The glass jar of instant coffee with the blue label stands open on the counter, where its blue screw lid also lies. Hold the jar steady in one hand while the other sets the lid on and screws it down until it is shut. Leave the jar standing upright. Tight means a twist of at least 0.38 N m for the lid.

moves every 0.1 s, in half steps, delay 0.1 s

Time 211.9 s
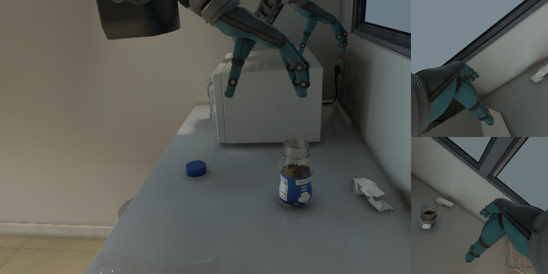C522 R523536387500600500599500483096t515488623i521606624m504606625r487607622e438425410 L583540498500600500402499518096t515512623i521394624m504394625r487393622e540530583

hold
B496500499
B486500497
B472500494
B459500491
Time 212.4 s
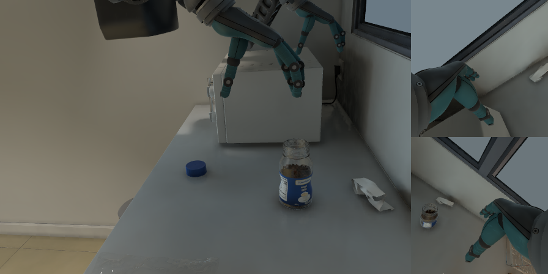C522 R517536387500600500598500482096t515488623i521606624m504606625r487607622e432425411 L578539498500600500402500519096t515512623i521394624m504394625r487393622e535530583

B448500489
B440499487
B436498486
B436498486
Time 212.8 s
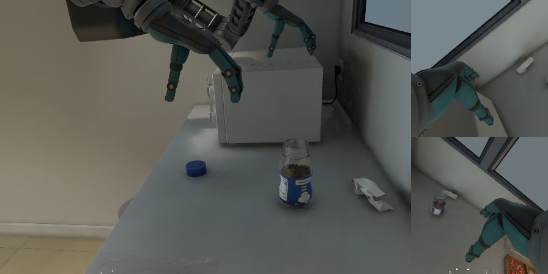C522 R488536389499600500598500479096t515488623i521606624m504606625r487607622e404425416 L552540497499600500403499522096t515512623i521394624m504394625r487393622e513530584

B439497487
B445497488
B455497490
B467497493
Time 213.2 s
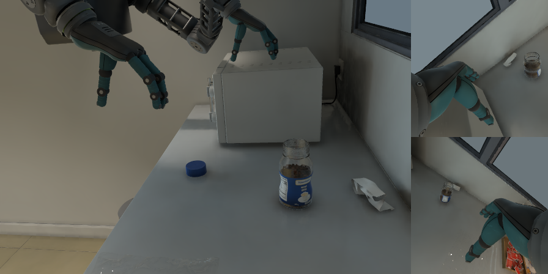C522 R459536391499600500597500475096t515488623i521606624m504606625r487607622e377425421 L528540497499600500403499526096t515512623i521394624m504394625r487393622e492530585

B481498496
hold
hold
hold
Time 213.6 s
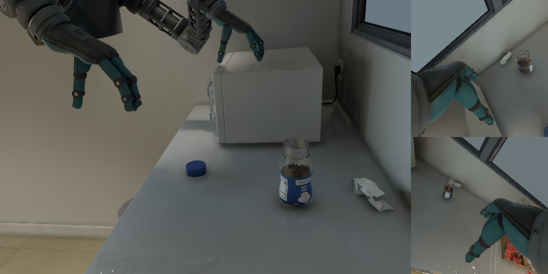C522 R454536392500600500597500475096t515488623i521606624m504606625r487607622e371425422 L523540497500600500404500527096t515512623i521394624m504394625r487393622e488530585

hold
hold
hold
R515508509512502495500 L488516495500492500500t500496501i500505501m500505500r500505500e502498500
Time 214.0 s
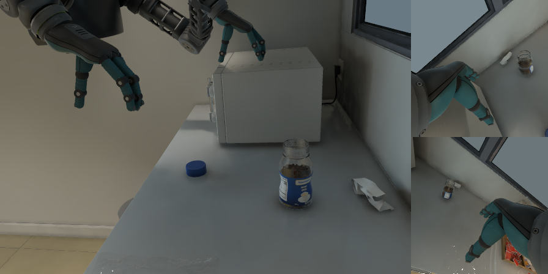C522 R454536392500600500597500475096t515488623i521606624m504606625r487607622e372425422 L523540497500600500404500527096t515512623i521394624m504394625r487393622e488530585

R529516520525506488500 L475534490500484500500e502498498
R538522526533508486500 L463552486500478500500t500496501m500505500r500505500e489510489
R540524527535510484500 L457562485500474500500t500494501i500503500m500500501r500502500e474524478
R540524525535510484500 L447574479500468500500t500499500i500501500m500501500e462532468
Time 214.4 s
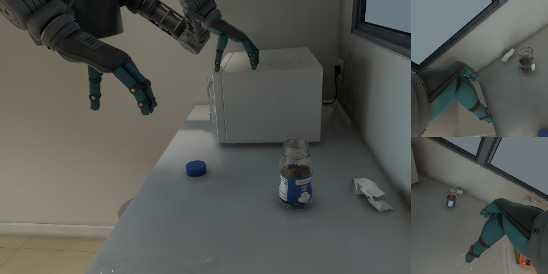C522 R461540397509598520595497469096t515488623i521606624m504606625r487607622e368437414 L516549494499600500401499512092t515507624i521400625m504399626r488399622e486532583

R540524527535508484500 L442578478500464500500i500499500e457534463
R542524527533508484500 L440580478500464500500
R542526527535510484500 L440582478500464500500e459524461
R540526527535510484500 L440582478500464498500e477504461
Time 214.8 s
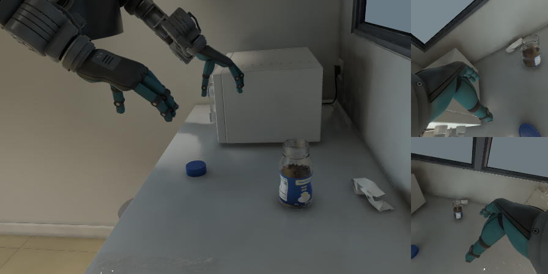C522 R470545404522588543592496462096t515488623i521606624m504606625r487607622e365453407 L504566490499600500401499486092t515507624i521399625m504400625r488399622e477539575

R540526527535508484500 L444580478500464498500e489492461
R542526527533508484500 L447576479500466500500e489490457
R542526529533510484500 L449572479500468500500e483490455
R542526529535510484500 L453564481500474500500e485490459
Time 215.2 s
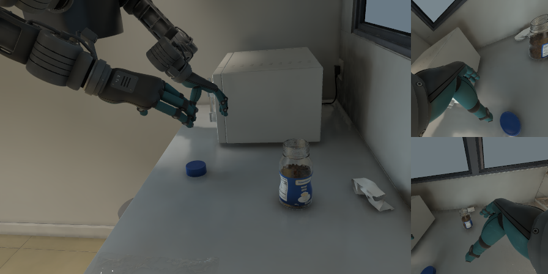C522 R479550410534572561589495455096t515488623i521606624m504606625r487607622e366470402 L493582485500600500407500462092t515507624i521399625m504400625r488399622e474537567

R540528529535508484500 L459556483500480500500e488488465
R540528529533508484500 L467548486e492490474
R538524526531510486500 L471540488e489496483
R534522522527508488500 L475534492498500502500
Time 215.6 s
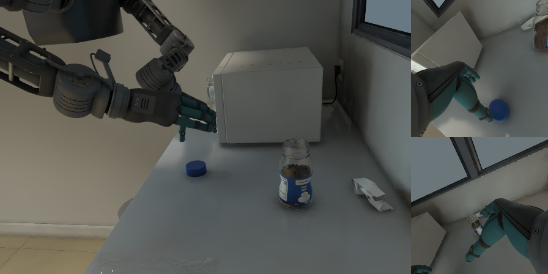C522 R488555417545551574586498449096t515488623i521606624m504606625r487607622e372481400 L485593482501600500411501454092t515507624i521399625m504400625r488399622e471535560

R525518516521506491500 L480526493
R515510509512504493500 L490514497
L496504498500500500500
hold
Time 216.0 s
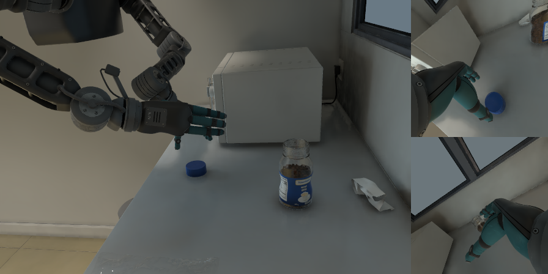C522 R492556420549541577585498447096t515488623i521606624m504606625r487607622e377484399 L482596481500600500411500454092t515507624i521399625m504400625r488399622e469536559

L500500500
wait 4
L502500500
hold
hold
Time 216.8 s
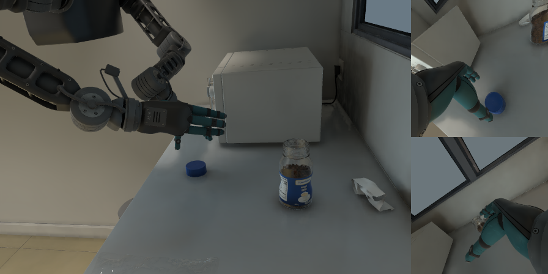C522 R492556419549541577585498447096t515488623i521606624m504606625r487607622e377484399 L483596481500600500411500454092t515507624i521399625m504400625r488399622e469536559

hold
Le508492497
Le520480493
Le527468490
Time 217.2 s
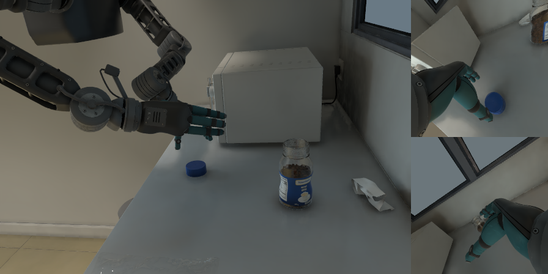C522 R491556419549541577585498447096t515488623i521606624m504606625r487607622e377484399 L483596481500600500411500454092t515507624i521399625m504400625r488399622e471535559

Le529464488
L500506498t500494500i500505500m500505500r500505500e521472489
L500526498e497496490
L500546496i500505500m500505500r500505500
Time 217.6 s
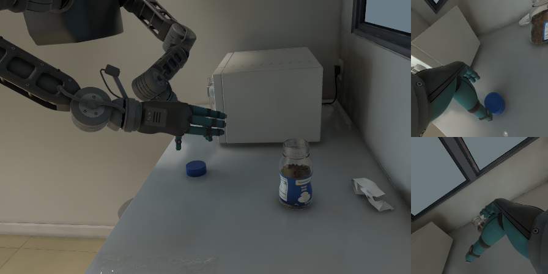C522 R492556419549541577585498447096t515488623i521606624m504606625r487607622e377484399 L483598481500600500411500454083t515502624i521404625m504404625r488403622e474530557

L498562496t500496500m500502500
L500564496t499500500
L500558500
L500548500t500501500
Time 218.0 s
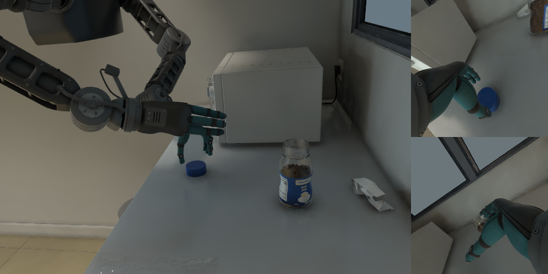C522 R492556419549541577585498447096t515488623i521606624m504606625r487607622e377484399 L483611481500600500411500454080t515501624i521406625m504405625r488405622e468533554

L500536500
L500526500
L500512500
L500504500
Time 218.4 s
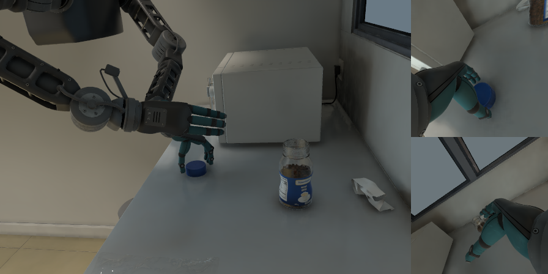C522 R491556419549541577585498447096t515488623i521606624m504606625r487607622e377484399 L483617481500600500411500454080t515501624i521406625m504405625r488405622e465535553

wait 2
Lt500491500i500508500m500508500r500508500
Lt500488500i500512500m500512500r500512500
Lt500488500i500511500m500512500r500512500
Lt500494500
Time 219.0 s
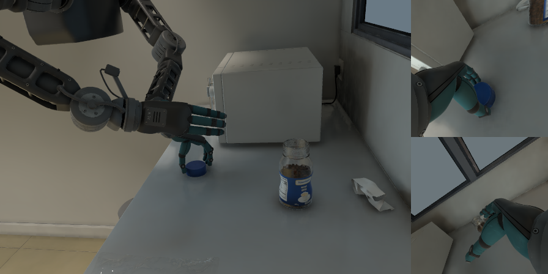C522 R492556419549541577585498447096t515488623i521606624m504606625r487607622e377484399 L483617480500600500411500454062t515492624i521415625m504415625r488415622e465535553

Li500501500m500499500
Lt500493500i500502500m500499500
hold
Lt500493500i500504500m500503500r500502500
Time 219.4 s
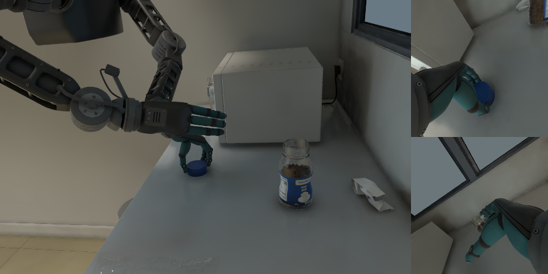C522 R492556419549541577585498447096t515488623i521606624m504606625r487607622e377484399 L483617481500600500411500454060t515490624i521415626m504415626r488419622e465535553

Li500505500
Lt501493500
hold
R500500500502500500500 L500496500
L500480500e501508508
R500500502 L500460500e503512516
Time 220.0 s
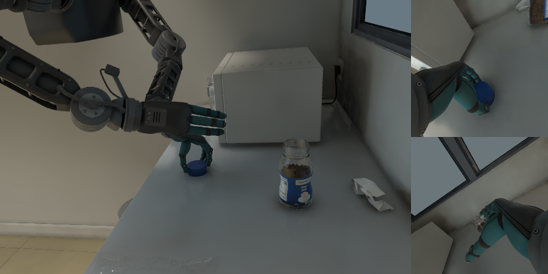C522 R492556419549540577585499447096t515488623i521606624m504606625r487607622e377484399 L483616481500600500411500454060t515490625i521416626m504415626r488421622e465535554

R502500502 L500440500e511508519
R502500502502502500500 L500424500500498498500
L502410500502494498500
R500502500502500500500 L500402500502490500500
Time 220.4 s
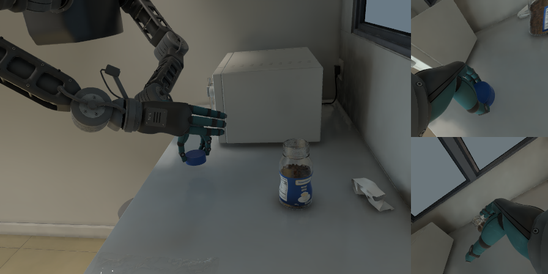C522 R492556420550540577584499446096t515488623i521606624m504606625r487607622e377484399 L483603481501600500412500453060t515490625i521416626m504415626r488421622e469535557

R502502500 L500400498500486502500e530470494
R502502502502500500500 L500402498500484500500e559426480
L500400498500484500500e578380467
R502498500502500498500 L502394500502482500500e572358463
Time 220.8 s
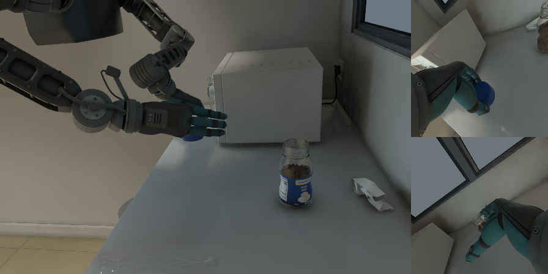C522 R492557420550539577584500446096t515488623i521606624m504606625r487607622e377485398 L483582480501600500417500444060t515490625i521416626m504415626r488421622e480521554

R502500500 L500392500502482502500e550362467
L498392500502480502500e532370472
R502500502 L498392500500480502500e520378477
R502500502502502500500 L502392504500480502500e515384489
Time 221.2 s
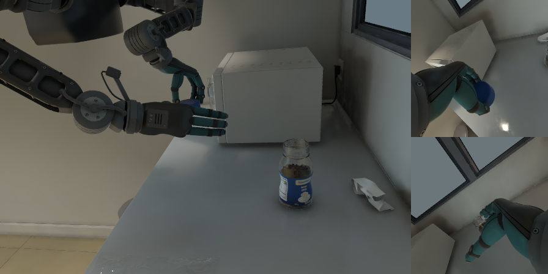C522 R492557420550538578584499446096t515488623i521606624m504606625r487607622e378485398 L483560481501600500425501434060t515490625i521416626m504415626r488421622e488494549

L513396517500482502500e516392503
R500502500502500500500 L526404532502482502500e520400523
L542426553502480500500e529420546
L553450569500480500500e536448562
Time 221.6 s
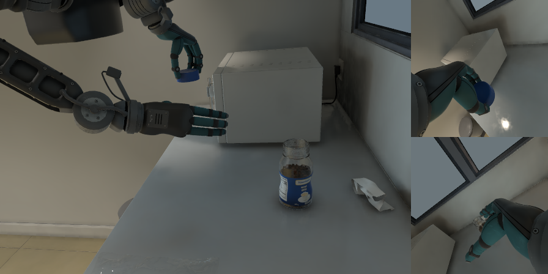C522 R493557420551537578584500446096t515488623i521606624m504606625r487607622e378485398 L486539485500600500434501424060t515490625i521416626m504415626r488421622e492474553

R502498502 L561474580500480502500e541470575
R502500502502502500500 L566490584500482502500e539484582
L566498586502482500500e529466576
R500502500502500500500 L564500586502482500500e517442571
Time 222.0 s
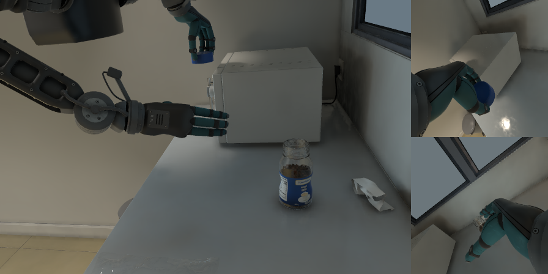C522 R493557420551536578584500445096t515488623i521606624m504606625r487607622e378485398 L499534502500600500445500416060t515490625i521416626m504415626r488421622e500468569

L561498580502482500500e504426560
R502500500502500498500 L557500574500484500500e495428550
R502500500 L551498567500486500500e497450546
L546500561500486500500e503476548
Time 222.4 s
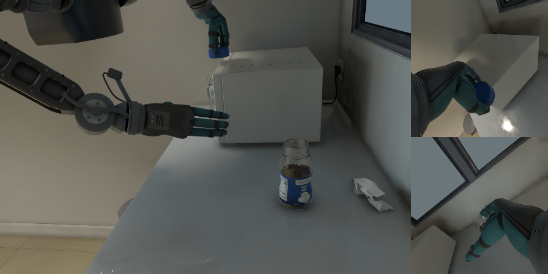C522 R493557420551535578584500445096t515488623i521606624m504606625r487607622e379486398 L511534519500600500456500410060t515490625i521416626m504415626r488421622e500454581

L539500551
R500500502502500500500 L533500542502496500500
L526500534502498500500
L520500527
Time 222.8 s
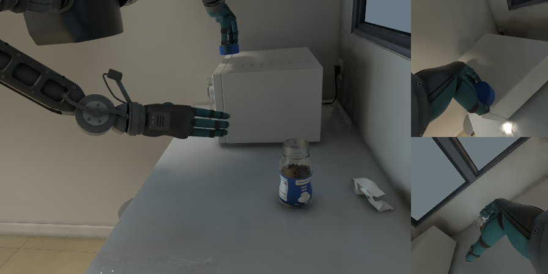C522 R493557421551534579584501445096t515488623i521606624m504606625r487607622e379486398 L519534529500600501461501408060t515490625i521416626m504415626r488421622e501454589

R502500500 L513498515
L504500506
hold
hold
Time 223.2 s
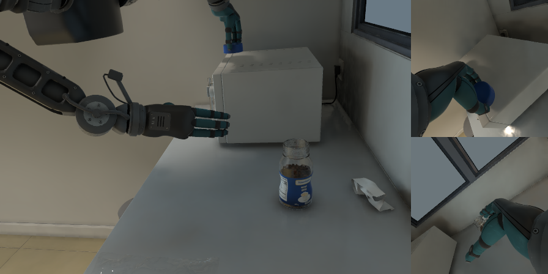C522 R494557421551534579584501445096t515488623i521606624m504606625r487607622e379486398 L521534532500600501461501408060t515490625i521416626m504415626r488421622e502454591

B501500500
B503501495
B508501485
B515501472
B522502460
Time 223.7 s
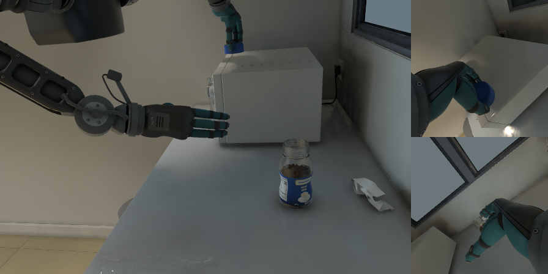C522 R492557418554534577582501443096t515488623i521606624m504606625r487607622e377486399 L523534528500600501459501409060t515490625i521416626m504415626r488421622e507454586

B528504449
B534506440
B538508432
B541510426
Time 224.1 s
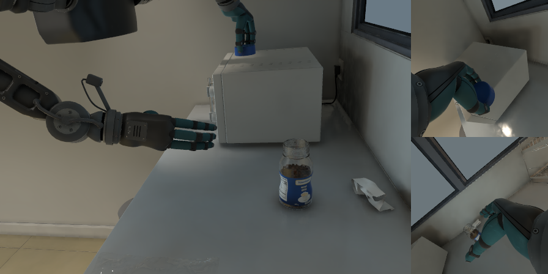C522 R485557403565534568572501431096t515488623i521606624m504606625r487607622e367486403 L532534508500600501445501416060t515490625i521416626m504415626r488421622e526454566

B543513421
B544516419
B543518419
B540520421
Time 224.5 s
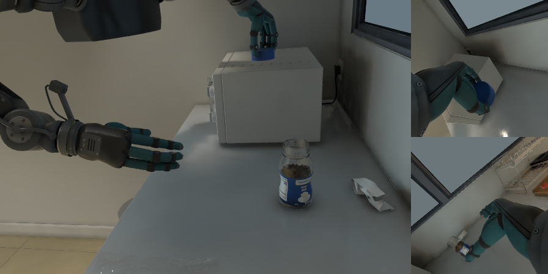C522 R471557387579534552555501416096t515488623i521606624m504606625r487607622e356486414 L540534478501600501428501431060t515490625i521416626m504415626r488421622e548454536

B537522424
B533522430
B528521437
B523518446
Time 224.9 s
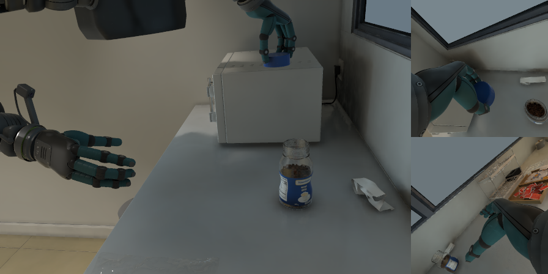C522 R456557379588534534536500407096t515488623i521606624m504606625r487607622e349486430 L543534453501600501415501448060t515490625i521416626m504415626r488421622e563454510

B518515457
B512512468
B507508480
Lt499493500i499505500m501503499
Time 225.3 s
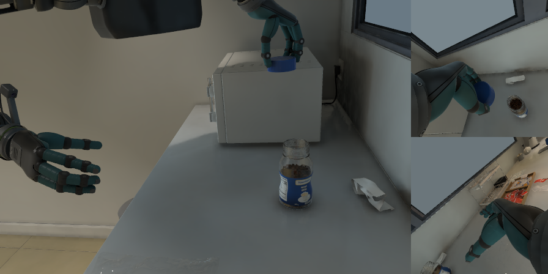C522 R447557378591534523525501403096t515488623i521606624m504606625r487607622e347486439 L542534442501600501409501458060t515490625i521416626m504415626r488421622e567454497

hold
hold
hold
hold
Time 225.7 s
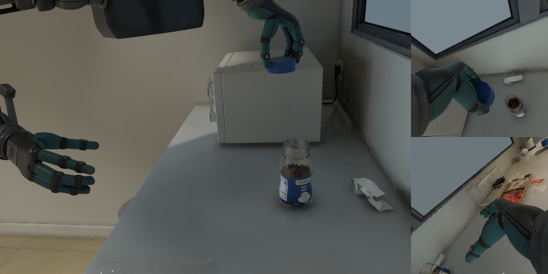C522 R446557378591534523524501403096t515488623i521606624m504606625r487607622e347486439 L542534441501600501409501459060t514491625i521416626m505415625r488421622e568454497

R517508511 L500518500
R536516524 L500538502
R557524536500500498500 L500556504t501492500
R567530544 L500564502
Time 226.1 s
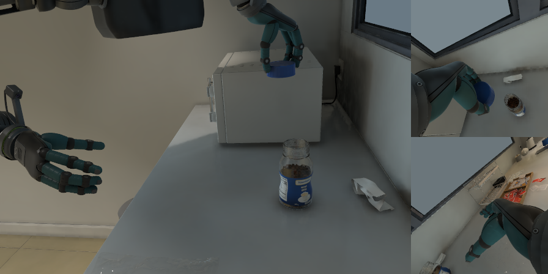C522 R451559381591534523524500403096t515488623i521606624m504606625r487607622e349488437 L542539441501600500409501459060t514491625i521416626m505415625r488421622e568457496

R578536551502500496500 L500566502
R584538557 L500562502
R588540556502500496500 L500556502e493522488
R588540558 L500548502
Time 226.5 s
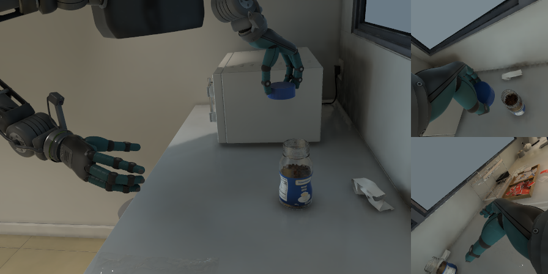C522 R467566392592531523524501403096t515488623i521606624m504606625r487607622e356497431 L542553442501600501409501459060t515491625i521416626m505415625r488421622e567464493

R588540556500500498500e552550470 L500538502
R588540558500500498500 L500528502
R588538556500502496500 L500516500
R588540558 Lt502493500m500503500
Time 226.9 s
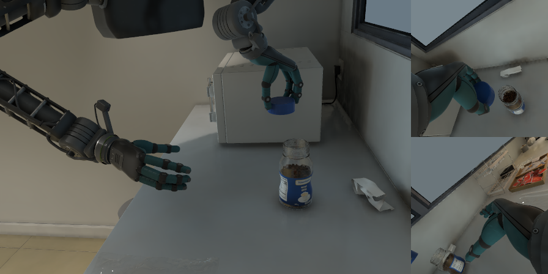C522 R486574404593529523524500403096t515488623i521606624m504606625r487607622e368508426 L542560442501600501409501459060t515491625i521416626m505415625r488421622e566467492

R588540556500500498500
R586538554500500498500e574558491
R584538551
R579538547502500498500 L500500500
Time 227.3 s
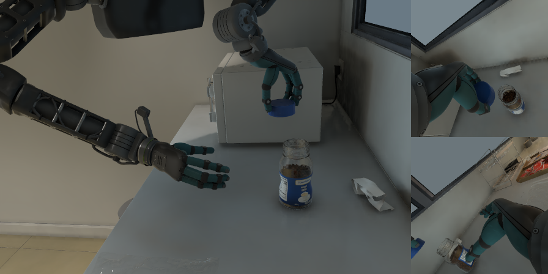C522 R504582416594527523524500403096t515488623i521606624m504606625r487607622e383521425 L542560442501600500409501459060t516491625i521416626m504416625r488421622e566467492

R571536539
R564532530 Lt499492500i500504500
R556528522e557530506
R547524517
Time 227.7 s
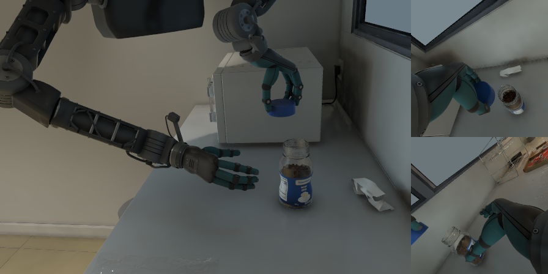C522 R518589423594526523524501403096t515488623i521606624m504606625r487607622e396530427 L542560442501600501409501459060t516491625i521416626m504416625r488421622e566467492

R537520510
R526518506
R516510503
hold
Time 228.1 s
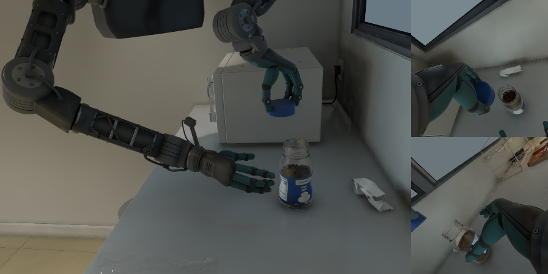C522 R526593426594526523524500403096t515488623i521606624m504606625r487607622e402533428 L542560442501600501409501459060t515491625i521416626m504416625r488421622e566467492

hold
hold
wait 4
R516506505t500503501i500498501m500499500r500498500
R535512508t500508502i500496501m500497500
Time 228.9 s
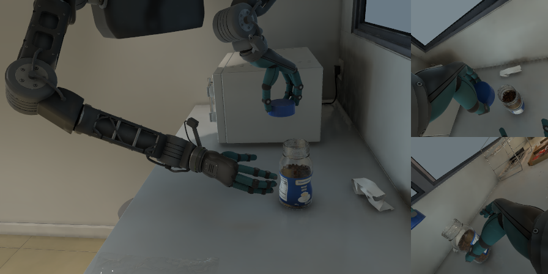C522 R526594426594526523524500403096t515488623i521606624m504606625r487607622e403534428 L542560442501600500409501459060t515490625i521416626m504416625r488421622e566467492

R553516515t500503501i500498501m500499500 L500500502
R557516514t500498500i500501500m500499500e557518514
R557518514498500500500e559516516 Lt501493499
R553516511e553514517
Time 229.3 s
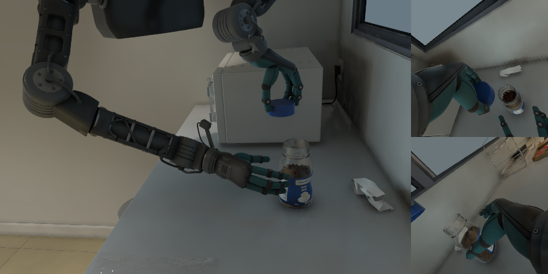C522 R537597428594526523524500403096t515491624i521604625m504604625r488605622e414537431 L542560442501600501409501459060t515491625i521416626m504416625r488421622e566467492

R543514509e543514517
R535510508e535510516
R526508506e529506512
R520506507
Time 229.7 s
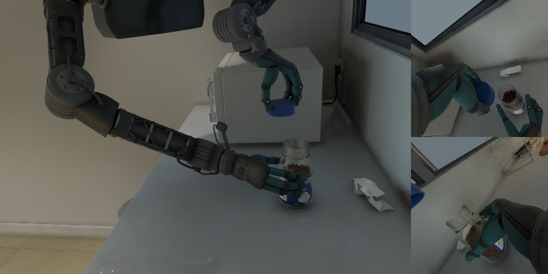C522 R545599430594526523524499403096t515489624i521603625m504604625r488605622e422540435 L542560442501600500409501459060t516491624i521416626m504416625r488421622e566467492

R512504503
hold
hold
hold
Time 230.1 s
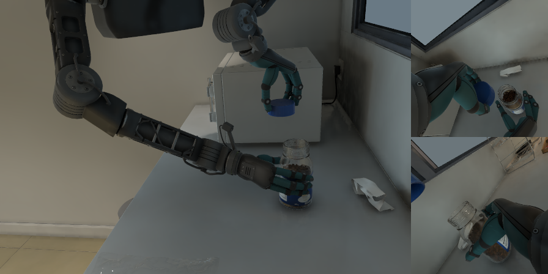C522 R548600431594526523524499403096t515489624i521603625m504604625r488605622e424540435 L542560442501600500409501459060t516491624i521416626m504416625r488421622e566467492

Rt500514501i500489500m500488500r500488500 L507504487
L514508475
Rt500512500i500489500m500488500r500489500 L520512465e498526494
Rt500510500i500489500m500488500r500488500 L522514462e500538494
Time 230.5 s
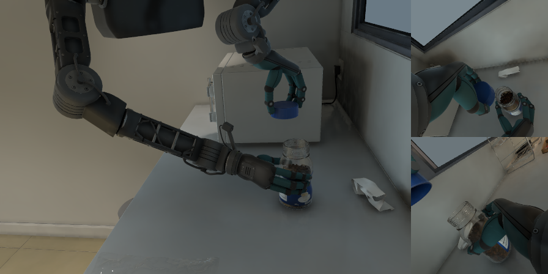C522 R548600431594526523524499403075t515502625i521593625m504592625r488593622e423540435 L544562438501600501409501459060t516491624i521416626m504416625r488421622e565470491

Rt500497500i500501500m500488500r500488500 L522520462e498538494
Rt500508500i500497500m500499499r500497500 L518522467e491528491
Rt501526499i500491500m500499499r500502500 L511528477498500502500e489518491
Rt502541495i499481499m500496499r500504500 L507530487e494516494
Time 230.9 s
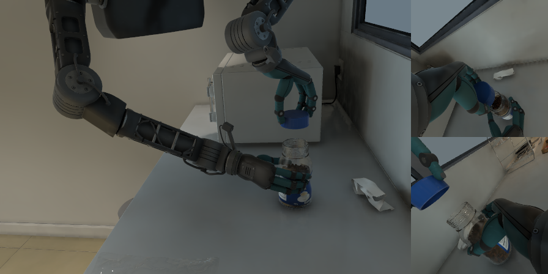C522 R548600431594526523524500403072t515503624i521590625m504590625r487587622e423540435 L548566431500600501409500459060t516491624i521416626m504416625r488421622e564476489

Rt502540494i499479499m500489499r500495500 L504530496e498526496
Rt502539493i499477499m500488499r500495500 L502522498e502526500
Rm501487499 L500518500e504524504
Rt502539493r500495500 L500512500e504520504
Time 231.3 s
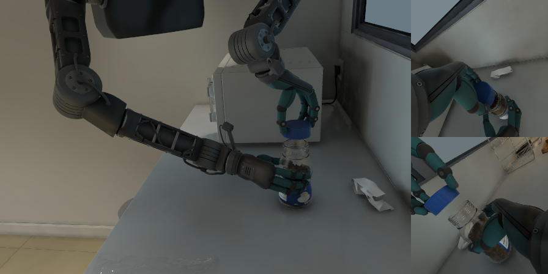C522 R548600431594526523524499403070t516506624i521591625m503590625r487587622e423540435 L548571430500600500409500459060t516491624i521416626m504416625r488421622e564481489

Ri500476499m501487499
hold
hold
hold
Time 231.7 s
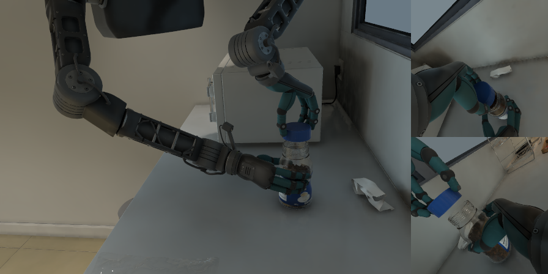C522 R548600431594526523524499403070t516505624i521591625m504590625r487587622e424540435 L548572430500600500409500459060t516491624i521416626m504416625r488421622e564482489

hold
hold
hold
L500502498
L498504494
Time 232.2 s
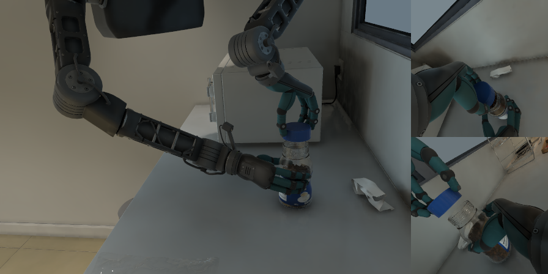C522 R548600431594526523524499403070t516505624i521591625m504590625r487587622e424540435 L548572430500600500409500459060t516491624i521416626m504416625r488421622e564482489

L495504492
L498506494
L500508498
L500510500
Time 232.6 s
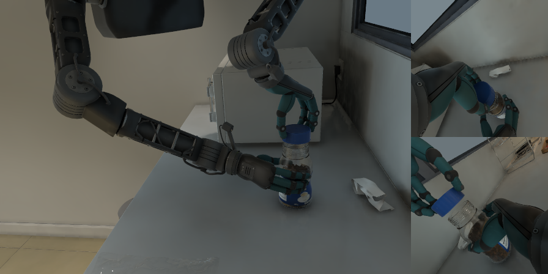C522 R548600431594526523524499403070t516505624i521591625m504590625r487587622e424540435 L548574429500600500409500459060t516491624i521416626m504416625r488421622e563484488

L500510500
L500512500
L500510500
L500510498
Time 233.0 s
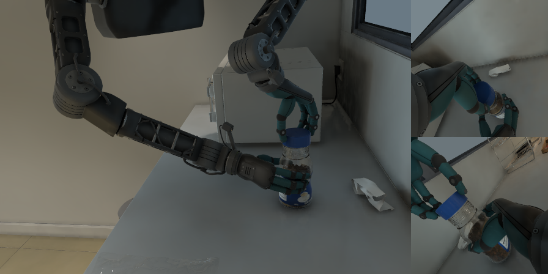C522 R548600431594526523524499403070t516505624i521591625m504590625r487587622e424540435 L548576429500600500409500459060t516491624i521416626m504416625r488421622e563485488

L500510498
L500512500t499493500m499502500
L500510500
L500510500
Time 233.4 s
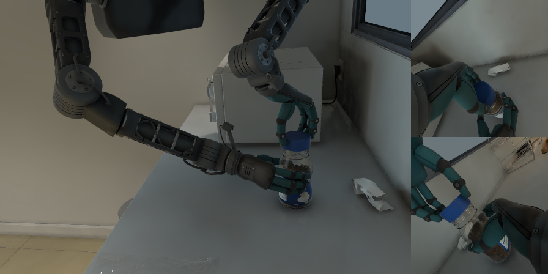C522 R548600431594526523524499403070t516505624i521591625m504590625r487587622e424540435 L548578429500600500409500459060t515491624i521416626m504415626r488421622e562486488

L500510500
L500510500
L500510500
Le500512500
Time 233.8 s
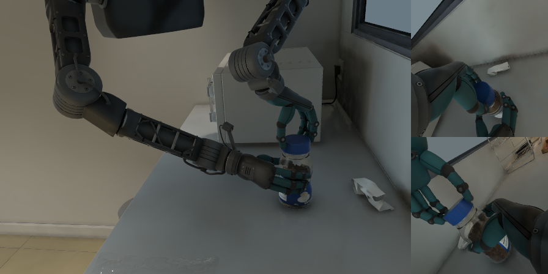C522 R548600431594526523524499403070t516505624i521591625m504590625r487587622e424540435 L547580429500600500409500459060t514491624i521416626m503415626r488421622e562488488

hold
hold
hold
Lt501490499i500506499m501504499
Lt502482498i500510499m501506499e509526509
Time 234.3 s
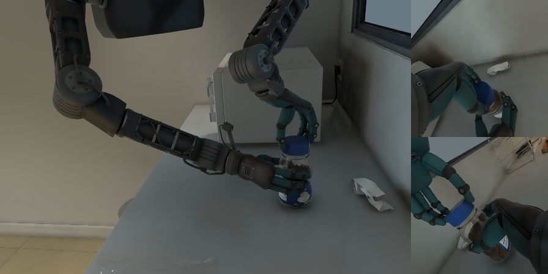C522 R548600431594526523524499403070t516505624i521591625m504590625r487587622e423540435 L547581429500600500409500459060t514490624i521416626m504415625r488421622e562489488

Lt502473496i500515499m501508499e515550519
Lm500508499e514562523
Lt502473495i499517498m500510498r500502500e507562522
Lm500511498e504562524
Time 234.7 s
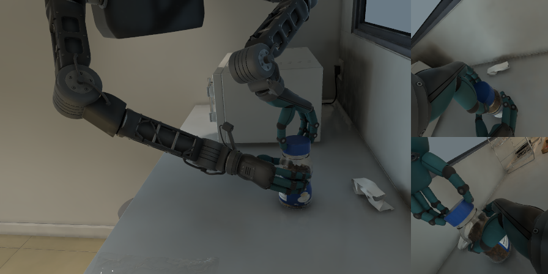C522 R548600431594526523524499403070t516505624i521591625m504590625r487587622e424540435 L547580429500600500409500459058t515489624i522416626m504415625r488421622e565500492

L502502500e499562522
Le495560522
Le489560521
Le485558521
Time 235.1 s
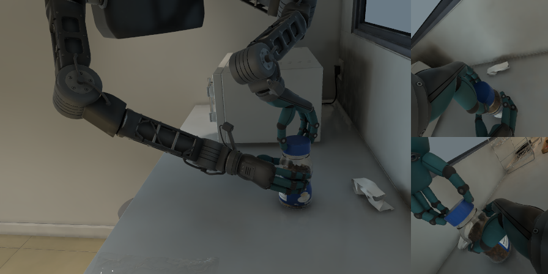C522 R548600431594526523524499403070t516505624i521591625m504590625r487587622e423540435 L547580429499600500409500459058t515489624i521417625m504416625r488422622e564512497

L500502502500508500500e491544521
L500506500500522498500
L500506500500542498500
L500502498500562500500
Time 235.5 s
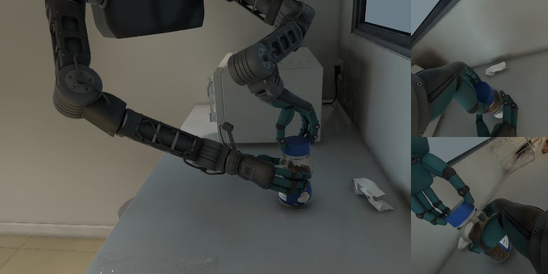C522 R548600431594526523524499403070t516505624i521591625m504590625r487587622e424540435 L547581429500600500404500473058t515489624i521417625m504416625r488423622e564518501

L500502500500582500500
L500502500500596500500e565466546
L500502502500606500500
L500502502500610500500e568456562
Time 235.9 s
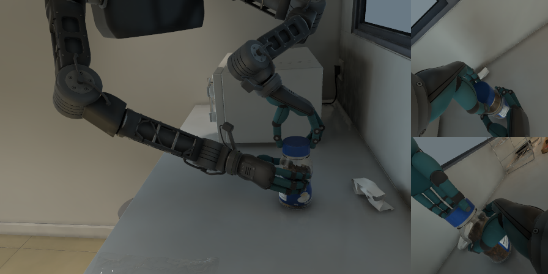C522 R548600431594526523524499403070t516505624i521591625m504590625r487587622e423540435 L547581429500600500407500537058t515490624i521417625m504417625r488423622e577512510

L500502502500610500500
L500502502500610500500e554454565
L500502502500610500500
L500502502500610500500e537450548
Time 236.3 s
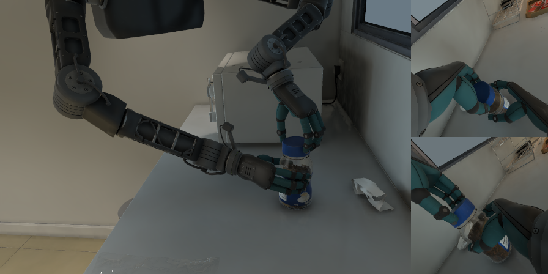C522 R548600431594526523524499403070t516505624i521591625m504590625r487587622e424540435 L547581430500600501461499592058t516490624i521417625m504417625r488423622e588503522

L500502502498600500500
L502502502498580500500e514446505
L500502502500564502500
L500502500500556502500t499472496m501509499e498438474
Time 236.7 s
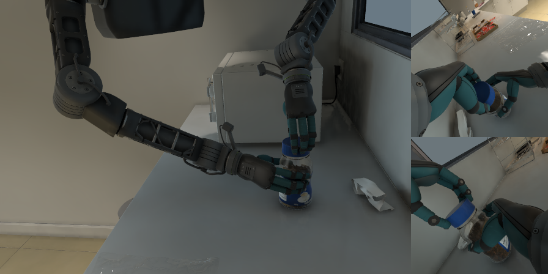C522 R548600431594526523524499403070t516505624i521590625m504590625r487587622e424540435 L547581430501600501520499598058t516489624i521417625m504417625r488423622e591492524

L502502500500552502500
L504502500500546500500
L502502498500542500500e498510498
L502502500500540500500
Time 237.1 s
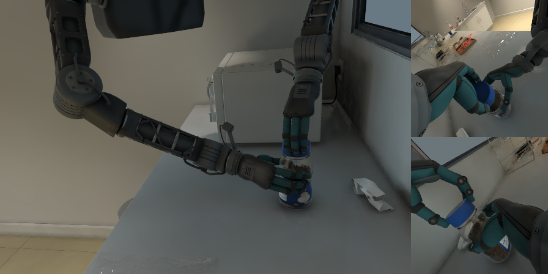C522 R548600431594526523524499403070t516505624i521590625m504590625r487587622e424540435 L547581430501600500552500586058t515489624i521417625m504416625r488423622e590486520

L502502500500540502500e501560520
L502502500502548500500e493576513
L502502500502566500500e482584503
L502504500500580502500
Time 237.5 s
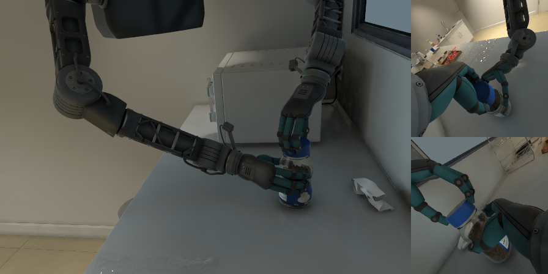C522 R548600431594526523524499403070t516505624i521591625m504590625r487587622e424540435 L547581430501600500579499561058t516489624i521417625m504416625r488423622e589500523

L504504502500594502500
L502504502502604500500
L502504500502610500500
L502504500502608500500
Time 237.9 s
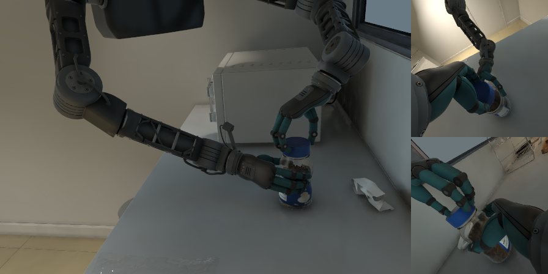C522 R548600431594526523524499403070t516505624i521591625m504590625r487587622e423540435 L548582430500600499600500495058t515489625i521416625m504416626r488423622e579506509

L502502500502592498500
L500502500502572498500e442490436
L500502500502554498500
L502502498502542498500
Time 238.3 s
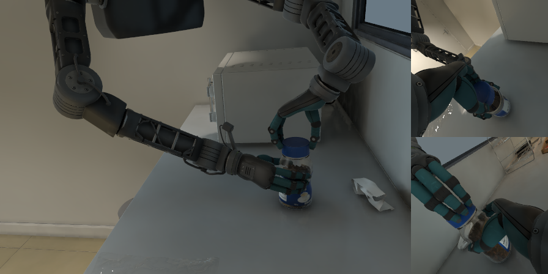C522 R548600431594526523524499403070t516505624i521590625m504590625r487587622e424540435 L548582430499600499582500443058t515489624i521417625m504416626r488422622e567505496

L500502500502538498500
L500502500500536498500e472490472
L500502500500536498500
L500502498500536498500
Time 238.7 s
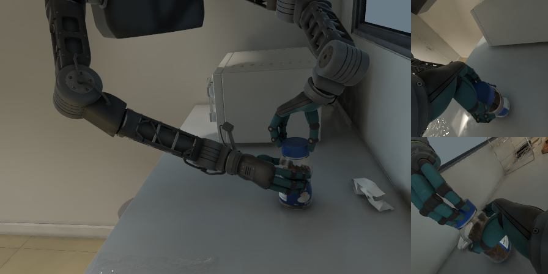C522 R548600431594526523524499403070t516505624i521590625m504590625r487587622e424540435 L548582430499600500565500424058t516489625i521416625m504416626r488423622e561503491

L500502498500536498500
L500502500500536498500
L502502500502530498500t496473495m501510498
L500502500502522500500
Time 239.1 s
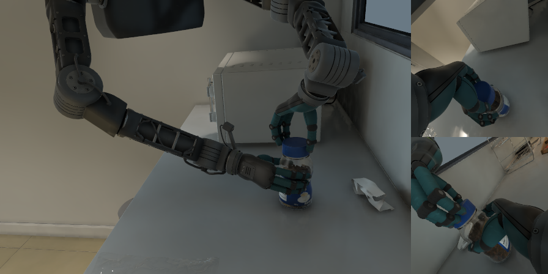C522 R548600431594526522523499403070t516505624i521591625m504590625r487587622e424540436 L548582430500600500546500411057t519489625i520416625m503417625r488423622e557503488

L500502500500516500500
L502502502500514498500t493473495
R500500500500500500500 L500500500500498500500
Lt491473495
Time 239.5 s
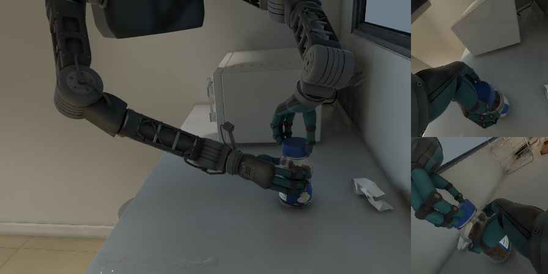C522 R548600431594526521522499402070t517505624i521590625m504590625r487587622e424541436 L548582430499600500541500409057t519489625i520416625m503417625r488423622e555503487

hold
L498500500500502500500
hold
Rt500527497i499484500m500491499r500497500 Lt495482497i501511499m502506499
Rt500506500i500496500m500498500r500499500 Lt499496500i500503500m500502500
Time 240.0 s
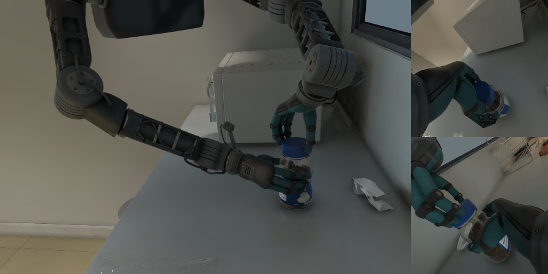C522 R548600431594526521522499402071t517504624i521591625m504590625r487587622e424541436 L548582430499600500543500410059t517490625i520416625m503416625r488423622e556503488

Rt500498500i500501500m500501500r500502500 L500500500500502500500t500501500i500498500m500499500r500498500
Rt500497500i500504500m500504500r500504500 L500500500500500500500t500503500i500496500m500496500r500496500
R498500502500500500500t500493500i500506500m500507500r500508500 Lt499507500i500494500m500493500r500491500
Rt500483498i500514499m500516500r500515500 Lt498518499i500484500m500482500r500483500
R498500500t499486498i500511499m500512500 L500498500500500500500t498514500i500489500m500488500r500484500
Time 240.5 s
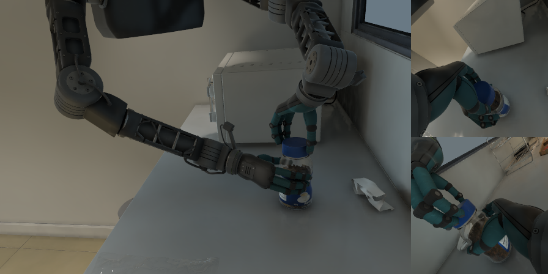C522 R548600431594526521522499402090t516494624i521600625m504599625r487597622e424541436 L548582430499600500544500410077t517499625i520406626m503407626r488412622e556503488

R498500498502502500500t499493499r500508500 L500496500t499507500m501494500r500488500
R492500499r500505500 L500492500500498500500
R480498497 L500482500t500499500i501500500
R463496492 L500472500
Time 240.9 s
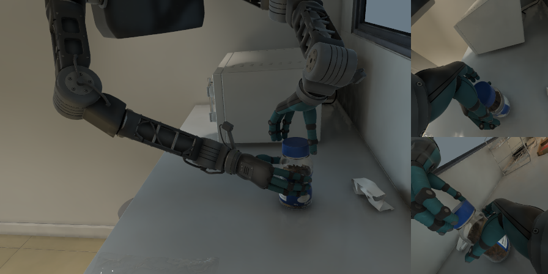C522 R546600431594526520521500402096t516487623i521606624m504606625r487607622e422541436 L548580430499600500544500410090t515506625i521401625m504400626r488401622e557503488

R447496485 L498458500
R433494484e442484478 L496450502
R421488483e432478476 L490442505
R417484481e426474477 L486438507
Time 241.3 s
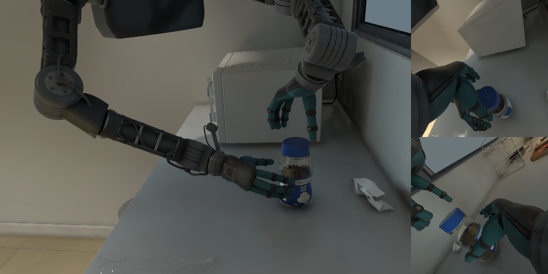C522 R533598427594526520521499402096t516487623i521606624m504606625r487607622e410538431 L547570430499600500544500410090t515506625i521401625m504400626r488401622e562498490

R421484483e429474483 L483440509
R431482485e437474486 L483448509
R439482486e445474490 L483456509
R447484489 L485462509
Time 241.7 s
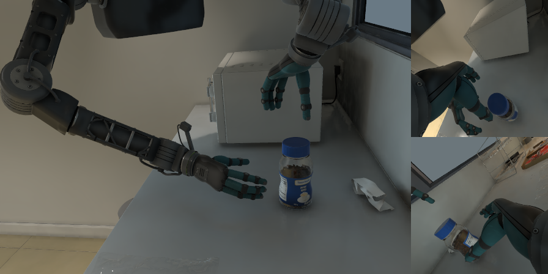C522 R517595424594526520521500402096t516487623i521606624m504606625r487607622e396532428 L543559432499600500544500410090t515506625i521401625m504400626r488401622e567493492

R457486491 L486468507
R468490494 L488476507e506482500
L494486502e502488498
R496498500
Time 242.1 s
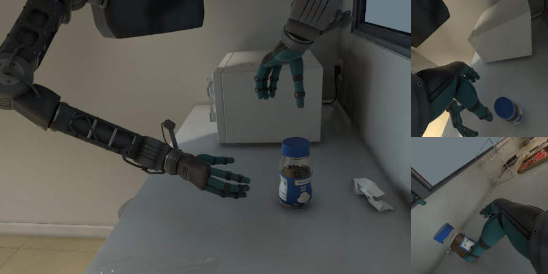C522 R510593423594526520521500402096t516487623i521606624m504606625r487607622e390529428 L541553433499600500544500410090t515506625i521401625m504400626r488401622e568490493

R500500500
hold
hold
hold
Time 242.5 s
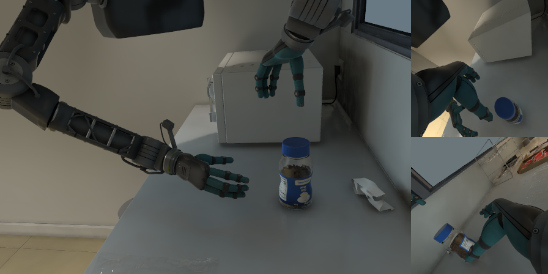C522 R510593423594526520521500402096t516487623i521606624m504606625r487607622e390529428 L541553433499600500544501410090t515506625i521401625m504400626r488401622e568490493

hold
hold
hold
hold
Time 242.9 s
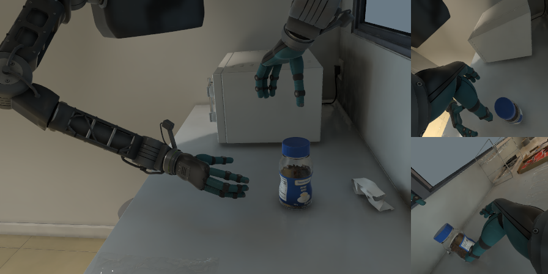C522 R510593423594526520521500402096t516487623i521606624m504606625r487607622e390529428 L541553433499600500544501410090t515506625i521401625m504400626r488401622e568490493

hold
hold
hold
hold
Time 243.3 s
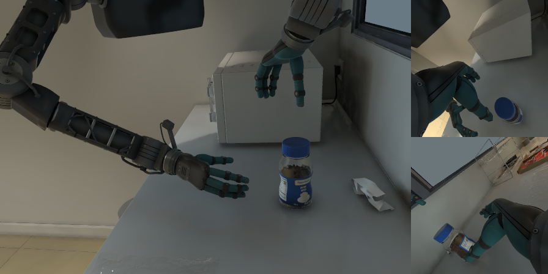C522 R510593423594526520521500402096t516487623i521606624m504606625r487607622e390529428 L541553433499600500544501410090t515506625i521401625m504400626r488401622e568490493

done
